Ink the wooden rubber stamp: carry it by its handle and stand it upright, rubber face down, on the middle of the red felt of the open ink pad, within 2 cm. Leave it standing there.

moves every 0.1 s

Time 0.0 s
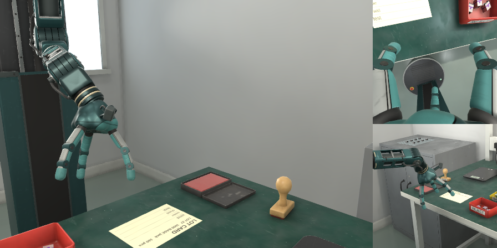C513 R448566413497593462400495495148t500416653i573542653m427542653e403494490

hold
R504497500500500499500t500506500i495497500m505497500
R511493499500499498500t500512500i490494500m510494500
R521487498500497497500t500511500i490494500m510494500
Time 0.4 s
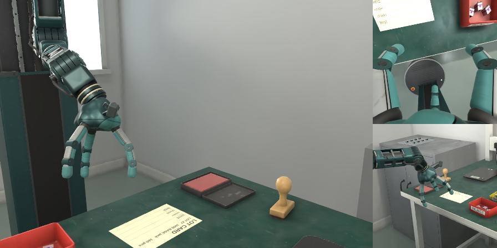C513 R452564412499593462400497494133t500425653i565537653m435537653e402494489

R529483498501496496500t500508500i491495500m509495500
R538480498501496494500t500506500i491495500m509495500
R545477498501496493500t500505500i491495500m509495500
R549477497501495493500t500506500i491495500m509495500
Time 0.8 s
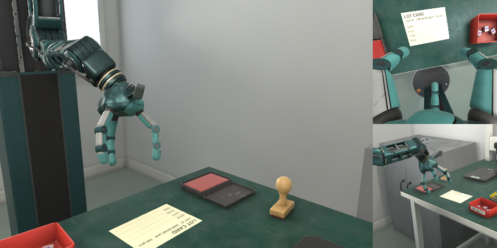C513 R469555411510593464401505488111t500433653i554531653m446531653e403496482

R551479497502495493500t500507500i491495500m509495500
R552482498502495493500t500508500i490494500m510494500
R552484498501494493500t500508500i490494500m510494500
R553487498501494493500t500508500i490494500m510494500
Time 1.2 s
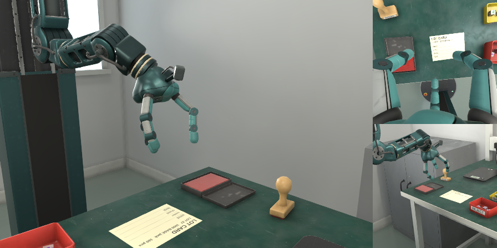C513 R492547410521592466403515480086t500443653i542524653m458524653e412497471

R554489497501495492500t500508500i490494500m510494500
R554492497501495492500t500508500i495497500m505497500
R554495497501495492500t500510500i496498500m504498500
R554499497501495493500t500504499i498499499m502499499
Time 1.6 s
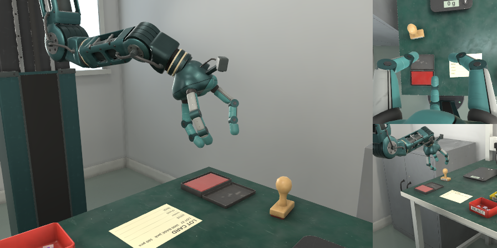C513 R516544409534589470407526474068t500454653i535520653m465520653e425496461

R554503496501495493500t500508499i488493497m512493497
R548508496501495493500t500503500i499500500m501500500
R539512495501496494500t500505500
R527512495501497495500t500502500
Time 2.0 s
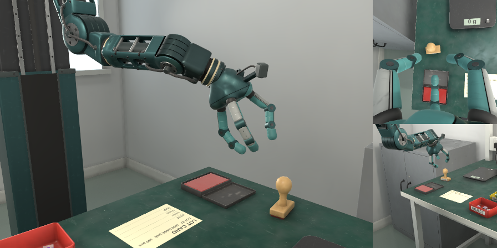C513 R536548407543586473412534468060t500460652i533519652m467519652e440492452

R517511496500497496500
R509509498500498497500
R504506499
R502503499
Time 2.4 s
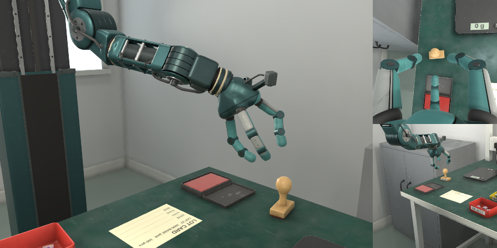C513 R540551406546585475413537467061t500460652i534519653m466519653e445489449

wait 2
R500500500
hold
R500499500e498506501
Re497512502
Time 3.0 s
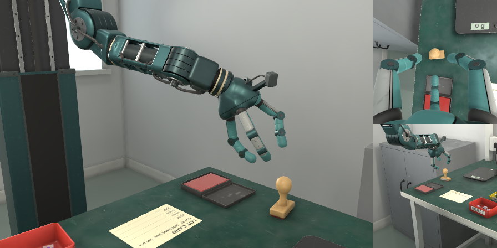C513 R540551406547585475414537467061t500460652i534519653m466519653e445490449

Re496516502
Re496518502
Re496520502
Re497520502
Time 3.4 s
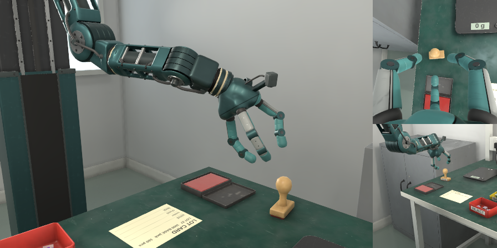C513 R540551406546585475414537466061t500460652i534519653m466519653e443497450

Re498519501
R500500500e498516501
Re499512500
R500501500
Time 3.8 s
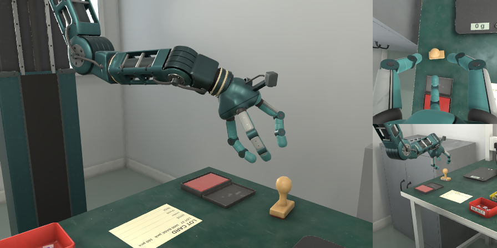C513 R540551406546585475414537466061t500460652i534519653m466519653e443504450

hold
hold
hold
R503505498
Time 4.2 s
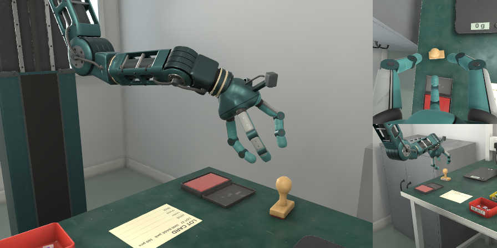C513 R540552406546585475413537467061t500460652i534519653m466519653e443504450

R506511496t500502500i497498500m503498500
R510518495t500505500i495497500m505497500
R512521494500499499500
R512522494t500505500i495497500m505497500
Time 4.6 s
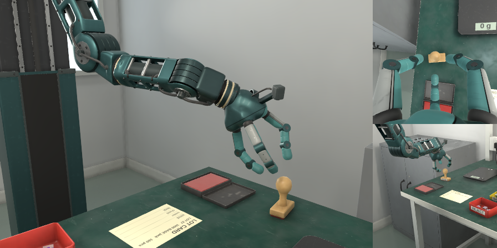C513 R544558404547585475414538466053t500464652i530517653m470517653e447502447

R511520494t500505500i497498500m503498500
R509515496t500502500i497498499m503498499e515492491
R506511497t500505499i493496498m507496498
R503507498t500501500i499500500m501500500
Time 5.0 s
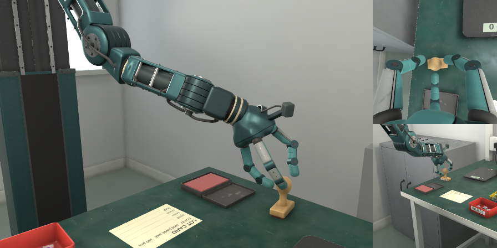C513 R548566402547585475414538466042t500469652i525514652m475514652e454498443

R502503498t500503499i496498499m504498499
Rt500500501i502501501m498501501
hold
hold
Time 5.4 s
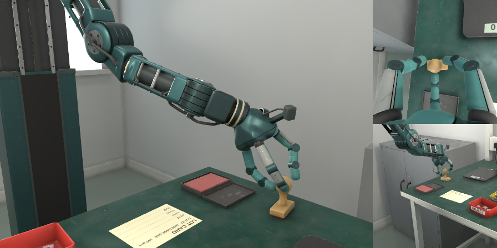C513 R548566401547584475414538466041t500470653i525514652m475514652e455496442

Rt500505500i496498500m504498500
Rt500506500
R500501500t500506500
Rt500505500i496498500m504498500
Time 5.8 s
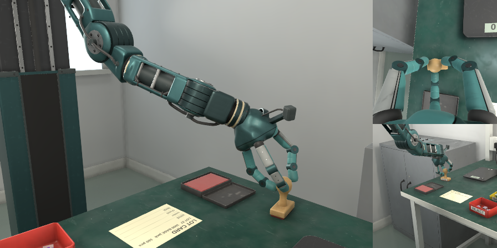C513 R548567401547584475414538466031t500476653i521512652m479512652e456496442

Rt500506500i496498500m504498500
Rt500502499i499500500m501500500
Rt500504498i495497498m505497498
Rt500507497i492495496m509495496
R500497500t500507497
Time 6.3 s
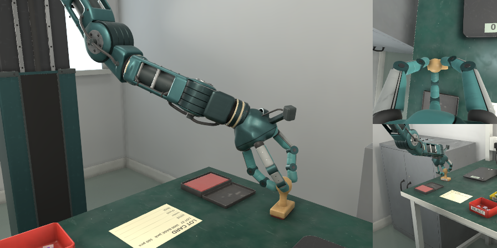C513 R548567401547584475414538466028t500478653i520511652m480511652e456496442

R500492500
R500486500
R500480501
R500480501
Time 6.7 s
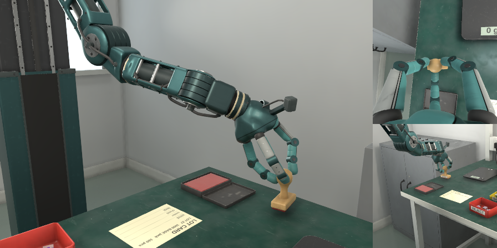C513 R548561401547585475414538466028t500479652i519511652m480511652e453498444

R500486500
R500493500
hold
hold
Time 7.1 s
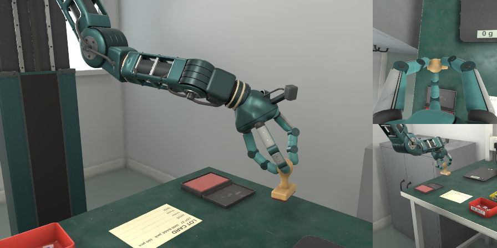C513 R548557401547585475414538466028t500479652i519511652m480511652e452499444

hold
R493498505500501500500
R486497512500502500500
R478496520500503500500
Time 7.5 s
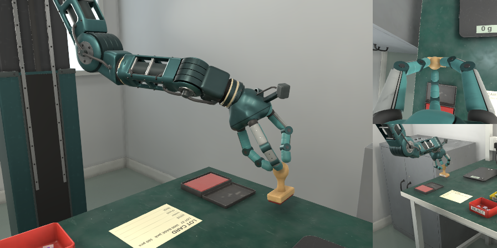C513 R544556405547585474413538467019t500482651i516509650m485509651e448502447

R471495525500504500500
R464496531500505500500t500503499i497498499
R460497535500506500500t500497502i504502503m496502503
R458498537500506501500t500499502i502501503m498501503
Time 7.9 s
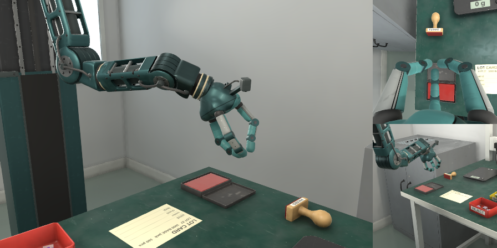C513 R528555419544585471411538474016t500484651i514508651m486508651e431510460

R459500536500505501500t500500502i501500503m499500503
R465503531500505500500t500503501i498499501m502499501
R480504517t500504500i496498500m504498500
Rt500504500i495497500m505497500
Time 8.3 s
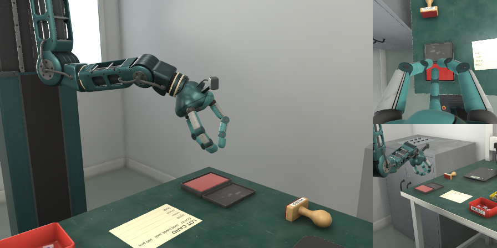C513 R516555429543585468410538479011t500487652i512507652m488507653e415513469

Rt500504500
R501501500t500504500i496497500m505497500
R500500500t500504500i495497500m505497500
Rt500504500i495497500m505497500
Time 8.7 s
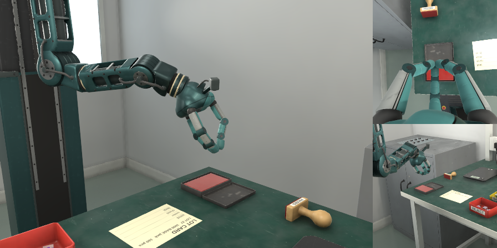C513 R517556429542585468410537479001t500491653i508504653m493504653e415513469

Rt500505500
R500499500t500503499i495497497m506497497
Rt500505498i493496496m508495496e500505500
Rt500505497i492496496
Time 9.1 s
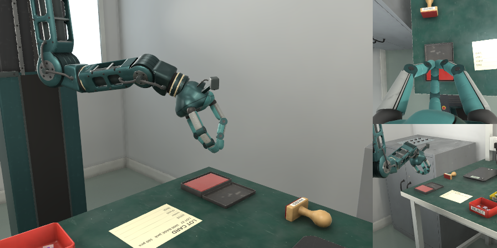C513 R517556429542585468410537479000t500492653i507504654m494504654e415513469

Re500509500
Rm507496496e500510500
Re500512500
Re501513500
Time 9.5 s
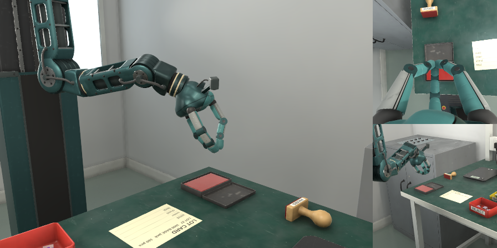C513 R516555429542585468410537479000t500492653i507504654m494504654e415517469

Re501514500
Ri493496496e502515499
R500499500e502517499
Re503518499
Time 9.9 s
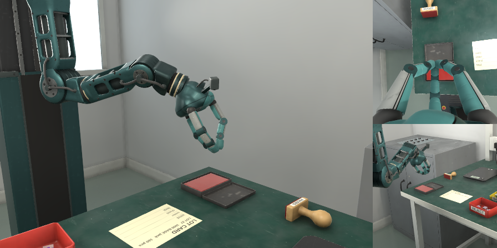C513 R516555429542585468410537479000t500492653i507504654m494504654e416524468

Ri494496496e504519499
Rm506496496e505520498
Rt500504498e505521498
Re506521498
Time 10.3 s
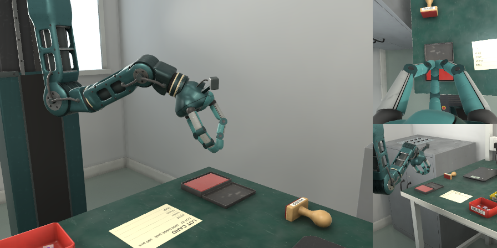C513 R516555429542585468410537479000t500492653i507504653m494504654e418533468

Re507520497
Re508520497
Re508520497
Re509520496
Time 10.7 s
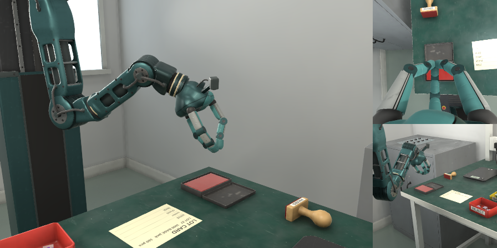C513 R516555429542585468410537479000t500492653i507504653m494504654e421541466

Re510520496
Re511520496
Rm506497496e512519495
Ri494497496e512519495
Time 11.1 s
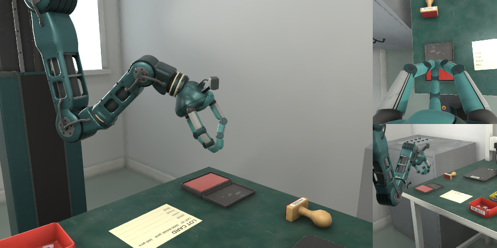C513 R516555429543585468410538479000t500492653i507504653m493504653e425550464

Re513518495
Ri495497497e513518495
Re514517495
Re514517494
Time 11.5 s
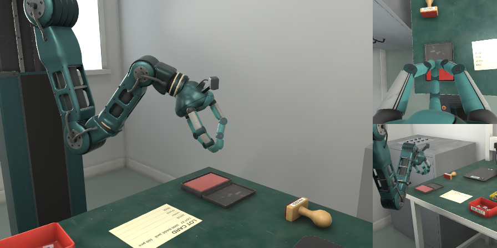C513 R516555429543585468410538479000t500492653i507504653m493504653e431558462

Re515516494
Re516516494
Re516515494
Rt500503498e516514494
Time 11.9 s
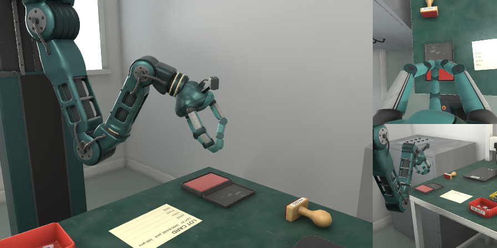C513 R516555429543585468410538479000t500492653i507504653m493504653e438564459

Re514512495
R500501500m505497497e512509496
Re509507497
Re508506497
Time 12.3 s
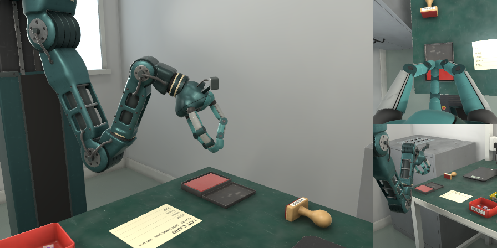C513 R516555429542585468410537479000t500492652i507504653m493504653e443569457

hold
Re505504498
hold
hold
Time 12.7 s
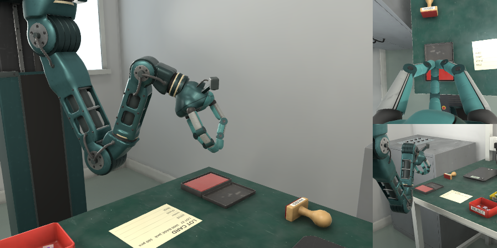C513 R516555429542585468410537479000t500492652i507504653m493504653e445570456

hold
hold
R504501497499498501500i495497497
R509500492497495502500t500496500i502501499m498501499
R514500488496492504500t500484500i514508500m486508500
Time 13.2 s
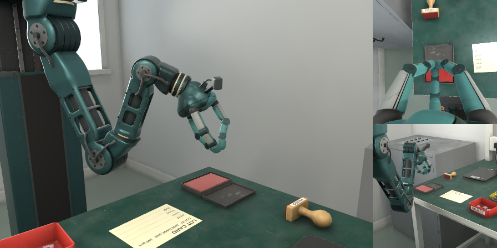C513 R518555428542585468410536475000t500491652i507504653m493504653e447569455

R518500485495490506500t500477500i522513500m478513500
R522500482494487507500t500480500
R525500479494486507500
R526500478494485507500t500497500
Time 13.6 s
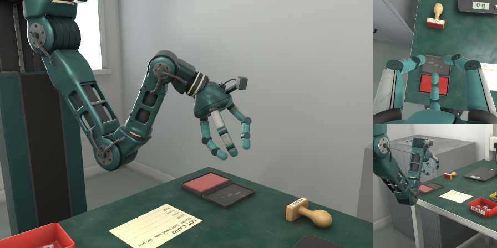C513 R527555420539586468413524457048t500467652i528516653m472516653e455563448

R526500477493485507500i501501500
R526501478493485507500
R526501478493486507500
R526501478493485507500m501500500
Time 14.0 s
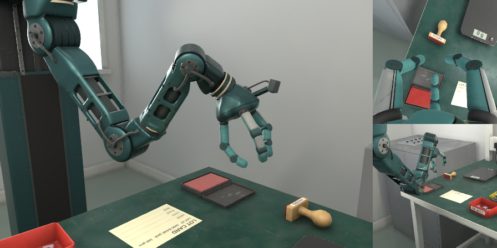C513 R539556410536587468423509437050t500467653i529517653m471517653e464554440

R525502478493485507500i499499500
R525504478493485507500
R526505479493486507500
R526506479493486507500
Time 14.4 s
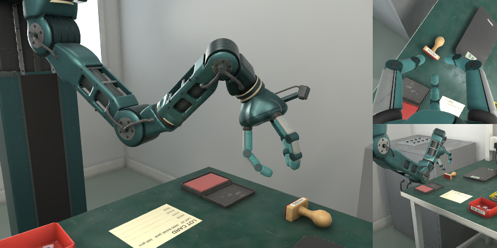C513 R550557400534588467439494421049t500467653i528516653m471516653e473542434

R525508480493486507500
R520510482494487506500
R515511487495488505500
R510510491496491504500
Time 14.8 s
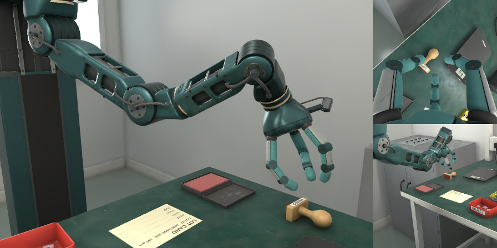C513 R559561393532588465457481412049t500467653i528516653m472516653e479529429

R506508495497494503500
R503505498498497502500
R501503499
R500502500
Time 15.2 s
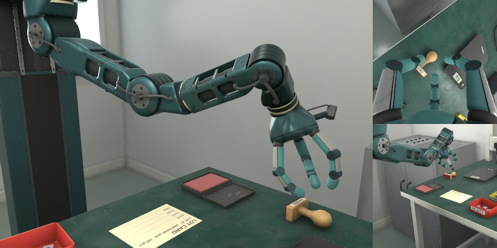C513 R560564391531588464463477410049t500467653i528516653m472516653e481525429

hold
R500501500
hold
hold
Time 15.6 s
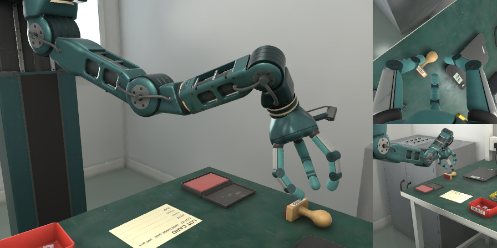C513 R560564391531588464462477410049t500467653i528516653m472516653e481525429

hold
R501505499t500502499i498499499m503498499
R502511497500499500500t500505499i493496498m507496498
R503517495t500501500i499499500m502499500
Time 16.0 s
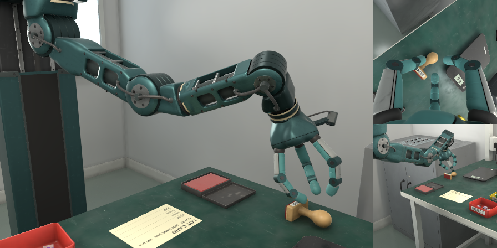C513 R561568390531588465463477410041t500470652i524514652m476514652e481525428

R504519494t500503500i496497499m504497499
R505519495t500500501i502501501m498501501
R504516496
R503513497
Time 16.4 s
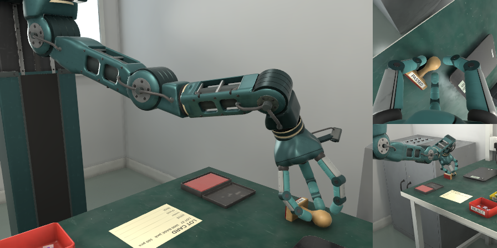C513 R563576388531588465463477410042t500470653i525515652m475515653e482521427

R502509497
R501505498
R500504499
hold
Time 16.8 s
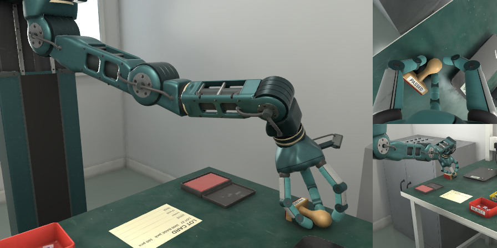C513 R563578388531588465463477410043t500470653i526515652m474515653e483519427

hold
Rt500504500i498499500m503498500
Rt500506500i496497500m505497500
Rt500506500
Rt500506500i496497500m505497500
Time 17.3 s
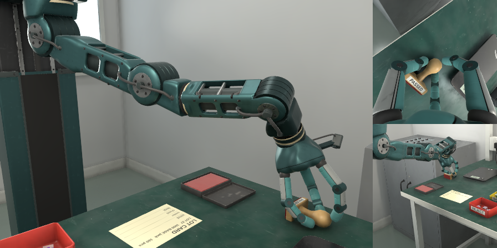C513 R563578387531588465463477410034t500476653i523513653m478513653e483519426

Rt500506500i496497500m505497500
Rt500501500i496497500m501500500
Rt500503498i497498498m504498498
Rt500507496i493496496m509495495
Rt500507497i494497497m508496496
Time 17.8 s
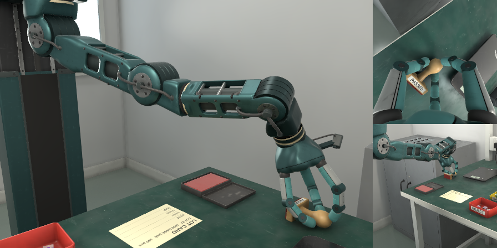C513 R563578387531588465463477410029t500478652i520512652m480512653e483519427

R500497500t500506498m507496497
R500495500
R500494500
R500494500
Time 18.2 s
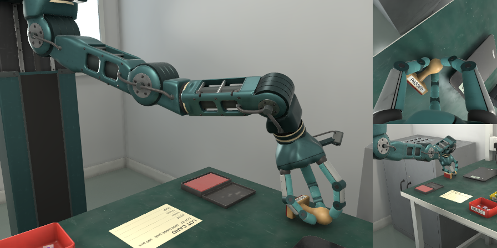C513 R563576387531588465463477410029t500478653i520512652m480512652e483519427

hold
hold
hold
R498499502500503500500
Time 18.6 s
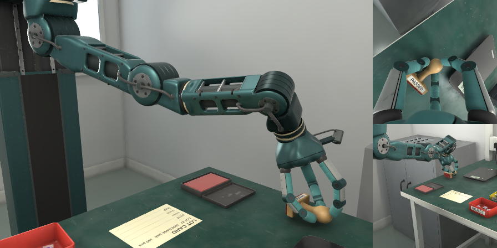C513 R563575387531588464463477410029t500478653i520512652m480512652e483519427

R495499503500507500500
R492500505500510500500
R489499506500513500500
R486498506500516500500
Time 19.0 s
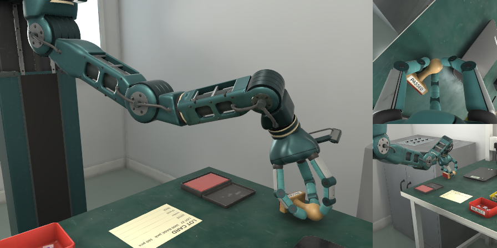C513 R559575390525588460448477418029t500478653i520512652m480512652e480529430

R484498505500518500500
R483499504500519500500
R483500502500519500500
R483500500500519501500
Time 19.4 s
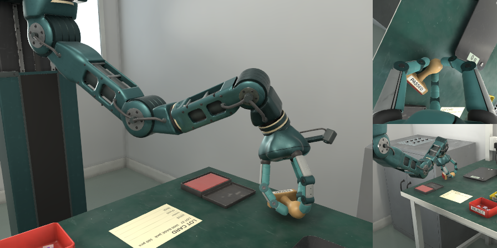C513 R551574391513588455427477435029t500478653i520512652m480512652e476539435

R483500498500519501500
R483502497500519500500
R485503496500518500500
R487503496500516500500
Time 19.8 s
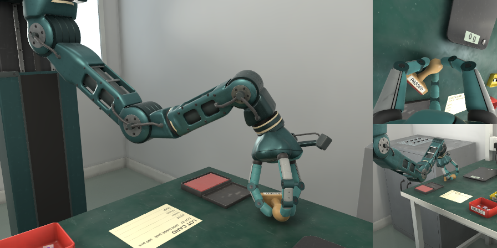C513 R544575389499589453412477458029t500478653i520512652m480512652e474543437

R491503496500514500500
R494504497500510500500
R496504498499506501500
R498504499
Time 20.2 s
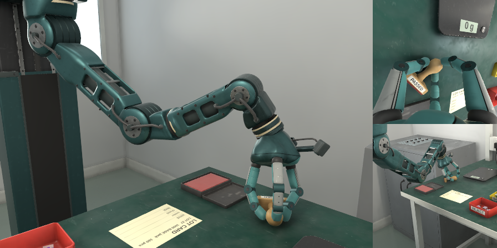C513 R541577388493588453408476470029t500478653i520512652m480512652e474544438

R499502500500501500500t500504498i496498498m505497498
R500501500501501499500t500501499i499499499m502499499
R500500499502500499500t500499500i501500500m499500500
R500500499505500499500t500499500i501501500m499501500
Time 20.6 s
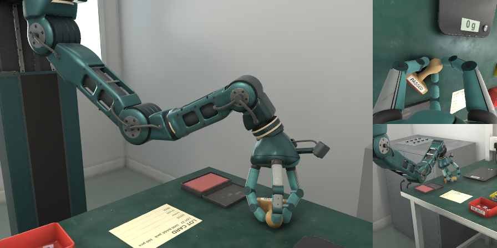C513 R541578388493589456407478470031t500477653i521512652m479512653e473544438

R500500499509500499500t500498500i502501500m498501500
R499502498513500498500t500498500i502501500m498501500
R499502497517500498500t500494500i505503500m495503500
R499502497518500498500t500493500i506503500
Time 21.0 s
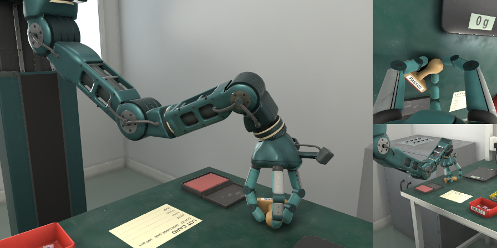C513 R541578388496597475407487466040t500473653i525514652m475514653e474540432

R500502497518500497500i504502500
R500502498516500497500i501501500
R499501498513500498500
R499501499509500498500
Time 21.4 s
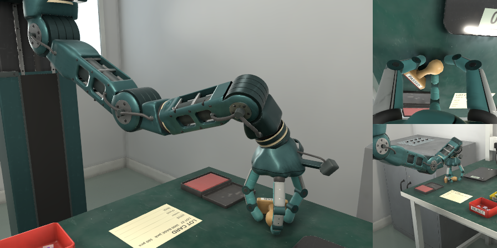C513 R541579388499600497406498465046t500469653i527516652m473515653e473533424

R500500499505500499500
hold
R500500500501500500500
hold
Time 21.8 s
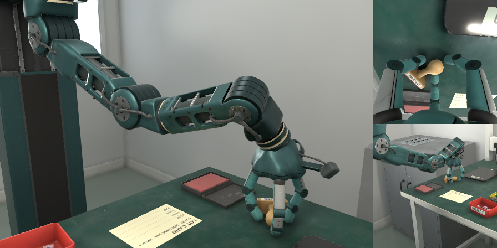C513 R541580388500600500406500465046t500469653i527516652m473515653e473531422

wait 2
Rt500505500i496498500m505497500
hold
Rt500505500i496498500m505497500
Rt500505500i496498500m504498500
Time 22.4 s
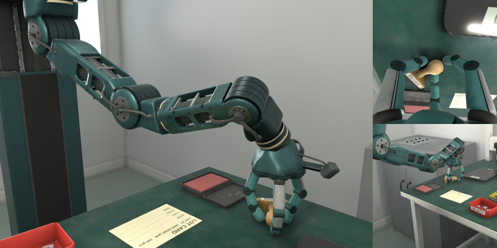C513 R541580388500600500406500465036t500474653i524514652m478513653e473531422

Ri496498500
Rt500501500i499500500
Rt500505498i495497498m507496497
Rt500501500i497498500m501500500
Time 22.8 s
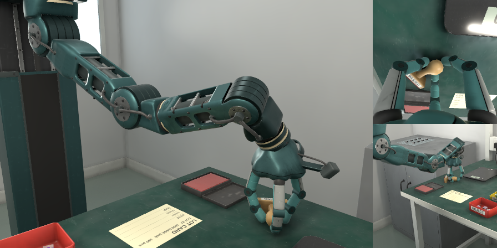C513 R541580388500600500406500465029t500478652i521512652m481511652e473531422

hold
Rt500502499i498499499m503498499
Rt500506497i494496497m508495496
Rt500504499i497498498m505497498
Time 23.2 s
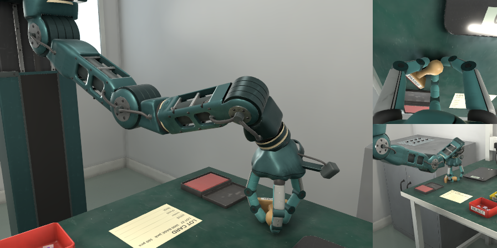C513 R541580388500600500406500465028t500478652i520512652m481511652e473531422

Rt500503499
R501498501i496498498m505497498
R501494503
R501492505
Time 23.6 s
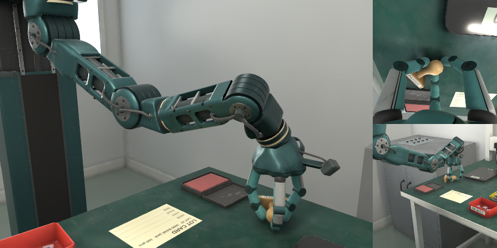C513 R541578388500600500406500465028t500478652i520512652m481511652e473531422

R500492506
R500492506i496498499
R501492505t500504499
R501493505
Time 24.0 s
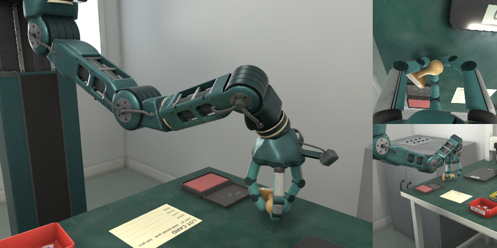C513 R542575391500600500406500465028t500478652i520512652m481511652e474532423

R501493506
R501494507
R501494508t500503499i497498499m504497499
R501494508t500502499m503498499
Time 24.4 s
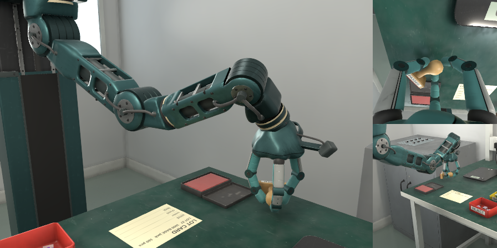C513 R542572394500600500406500465028t500478653i521512652m481511653e474532425

R501495508i498499499
R501496508t500501499i499500500m502498499
R502496508
R502496508
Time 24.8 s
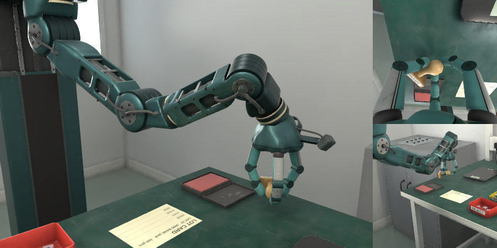C513 R543570397500600500406500465029t500478652i521512652m481511653e475533426

R502497508t500503499i496498499m504497498
R501498508t500503499
R501499508
R501501507i498499499m502499499
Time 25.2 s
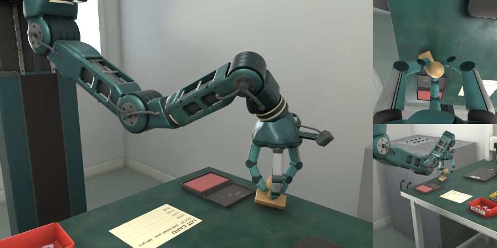C513 R544570401500600500406500465022t500480651i518510651m485509651e475535428

R501502507i499500500m501499500
R501502507t500500501m499501500
R501501507t500499501i501501501
R501500505m498501500
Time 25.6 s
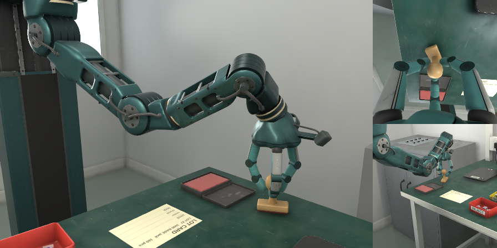C513 R544570404500600500406500465023t500480652i518510652m484509651e475536430

Rt500499500m498501501
hold
hold
R500502500
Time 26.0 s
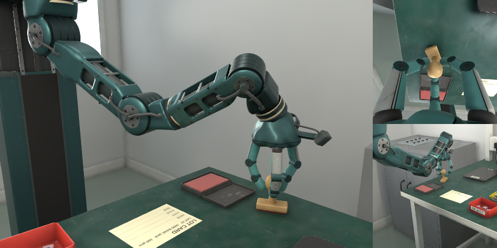C513 R544570404500600500406500465025t500479652i518511652m482510652e475536430

R500503500t500498500i502501500m498501500
R500504500t500492500i507504500m493504500
Rt500490500i508505500m491505500
hold
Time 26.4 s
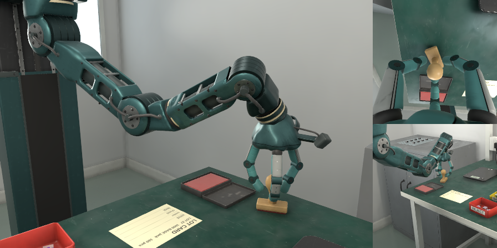C513 R544572404500600500406500465041t500470652i525514652m476514652e475537430

R500500499
R500499499499501498500
R500498500498503496500
R500497500497506493500
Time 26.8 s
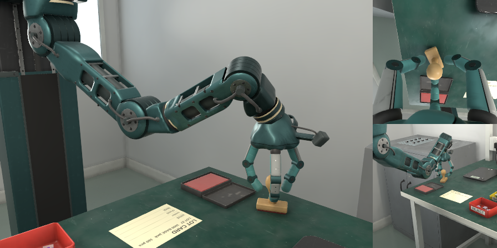C513 R544571404504600498405503468046t500469652i527515652m473516652e474539431

R500495500496509491500
R499495501495511489500
R498494502495511487500
R498494501494512487500
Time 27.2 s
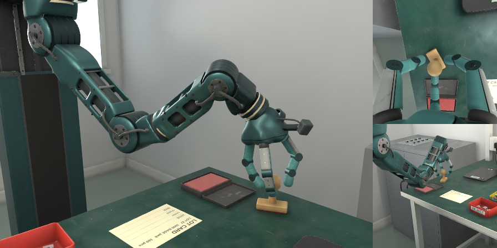C513 R544569404521597489403518483046t500468652i527515652m473516652e468548436

R498494501494512487500
R497496502494512487500
R497497502494512487500
R498499502494512488500
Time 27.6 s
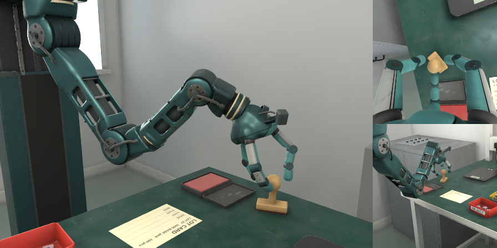C513 R544566404536590475407536498046t500468652i527515652m473516652e460558443

R499501502495511489500t500502500i499499500m501499500
R500501501496508491500t500504499i495497499m505497499
R500500501497505493500t500501500i499500500m501499500
R500500500498503496500t500504499i494497498m505497498
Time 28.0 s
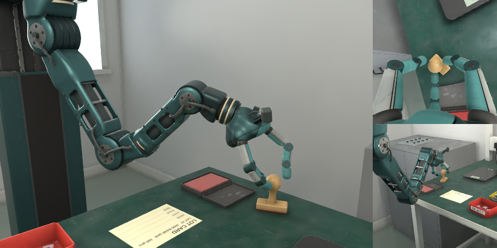C513 R544566404543584466412548505040t500471652i524514652m476514652e455564449

R499501500499502498500t500499501i502501501m498501501
Ri502501501m498501501
hold
hold
Rt500505500i496498500m504498500
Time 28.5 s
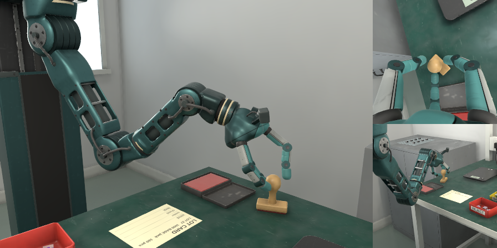C513 R544567404544583465413549506042t500471653i525515653m475515652e454564449

hold
Rt500506500i495497500m504498500
Rt500505500i496497500m504498500
Rt500505500i496497500m504498500
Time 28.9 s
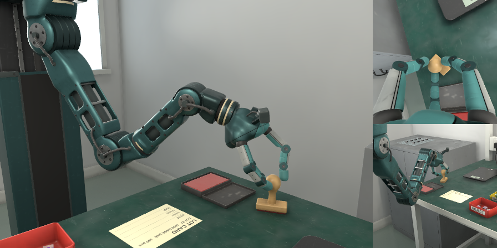C513 R544567404544583465413548506030t500477653i520512653m479512653e454564449

Rt500501500i499499500m501500500
Rt500504498i495497498m505497498
Rt500508496i491495495m509495495
R501498500m509495496
R500492500t500507497
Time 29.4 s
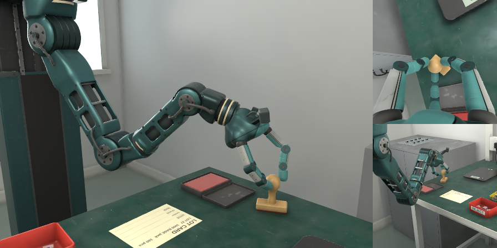C513 R544566404543583465413548506028t500478652i519511652m480512652e454564449

R500485500
R500480500
R500480500
R500486500
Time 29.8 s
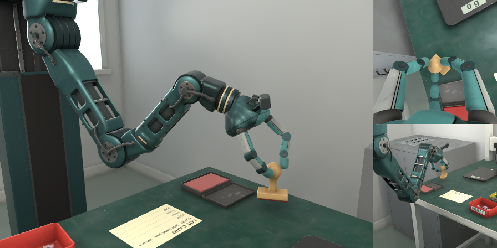C513 R544559404544583465413549506028t500478652i519511652m480512652e457562448

R500492500
hold
hold
hold
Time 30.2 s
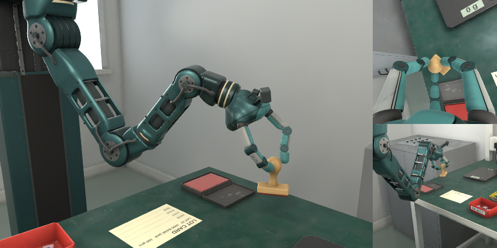C513 R544557404544583465413548506028t500478652i519511652m480512652e458561447

R496499503500497500500
R491498507500493500500
R485497511499490500500
R481497515500487500500
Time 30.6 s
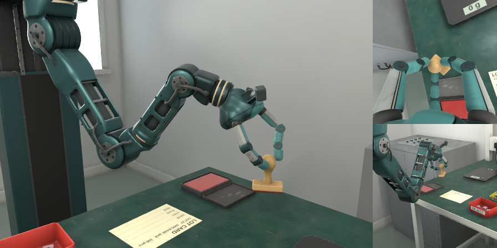C513 R540556407547583469413548498028t500478652i519511652m480512652e456563447

R478496519500484500500
R475496520500482500500
R474497521501480500500
R473498522501480500500
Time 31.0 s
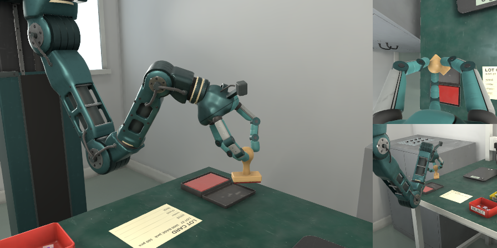C513 R530555416554582482416549475028t500478652i519511652m480512652e449566446

R473499522500480501500
R474500522500481501500
R474502522501481500500
R475505521501481500500
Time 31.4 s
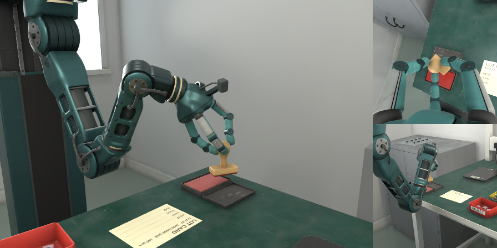C513 R519555427557582497427549453028t500478652i519511652m480512652e442568445

R479509517501482501500
R484512512501483501500
R490514508501487501500
R495514504500491501500
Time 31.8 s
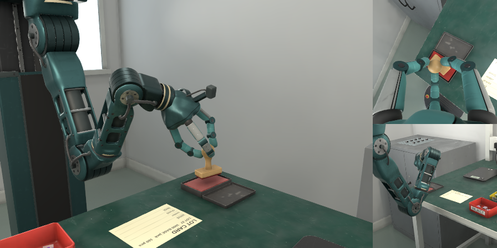C513 R512559433555583511440549437028t500478652i519511652m480512652e438570445

R498511501500495500500
R500507500500497500500
R500504500
R500502500
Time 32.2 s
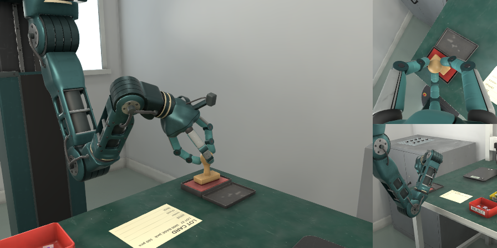C513 R511563433554583514444549433028t500478652i519511652m480512652e437571446

R500502500
R500501500
hold
hold
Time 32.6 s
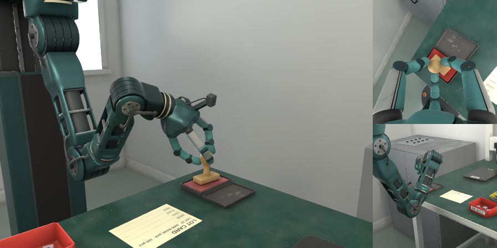C513 R511563433554583514443549433028t500478652i519511652m480512652e437571446

Rt500505498i494497498m506497497
Rt500502499i498499499m502499499
Rt500499500i501500500m499500500
Rt500499500i501501500m499501500
Rt500498500i501501500m498501500
Rt500498500i502501500m498501500
Rt500497500i502501500m498501500
Ri502501500
Rt500498500
Ri501501500
R500499500t500497500i503502500m498501500
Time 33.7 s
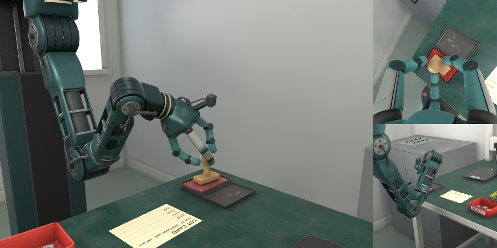C513 R511564433554583514443549433038t500472653i523513652m477514652e436571446

R497496499t500492500i507504500m493504500
R494491499t500487500i511507500m488507500
R491482498t500486500i513507500m487507500
R489475497
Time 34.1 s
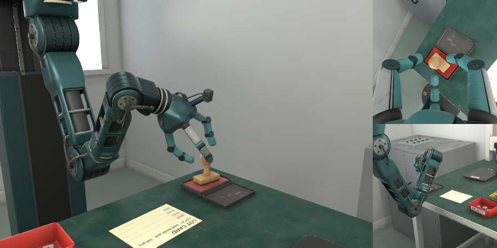C513 R509559433554583514443549433062t500460653i534519652m466520652e437570444

R488466496
R488461496
R491464497
R494472498
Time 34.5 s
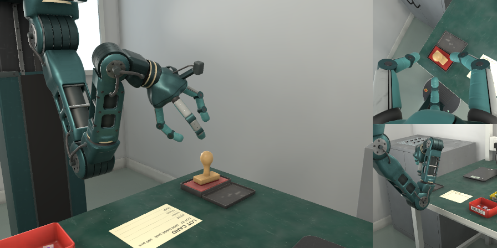C513 R504544431554583514443549433072t500455653i539522652m462522652e443564434

R497482499
R499489500
hold
R500499500
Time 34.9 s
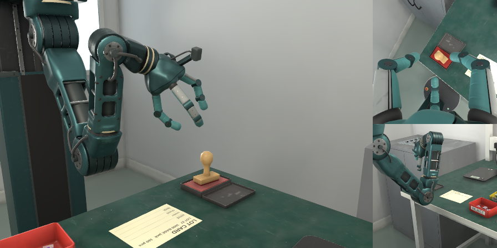C513 R503539431554583514443549433072t500455653i539522652m462522652e446561430

hold
hold
hold
hold
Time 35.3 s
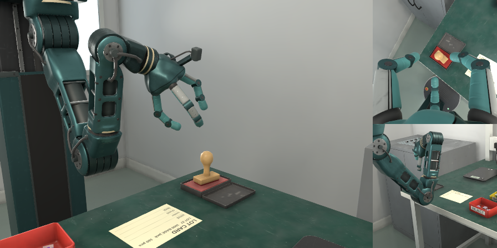C513 R503539431554583514443549433072t500455653i539522652m462522652e446561430

hold
hold
hold
hold
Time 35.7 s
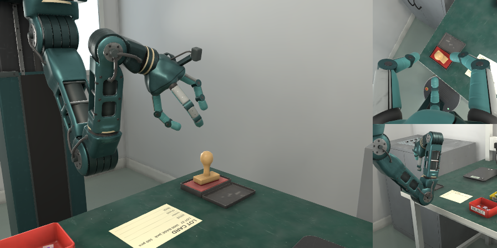C513 R503539431554583514443549433072t500455653i539522652m462522652e446561430

done
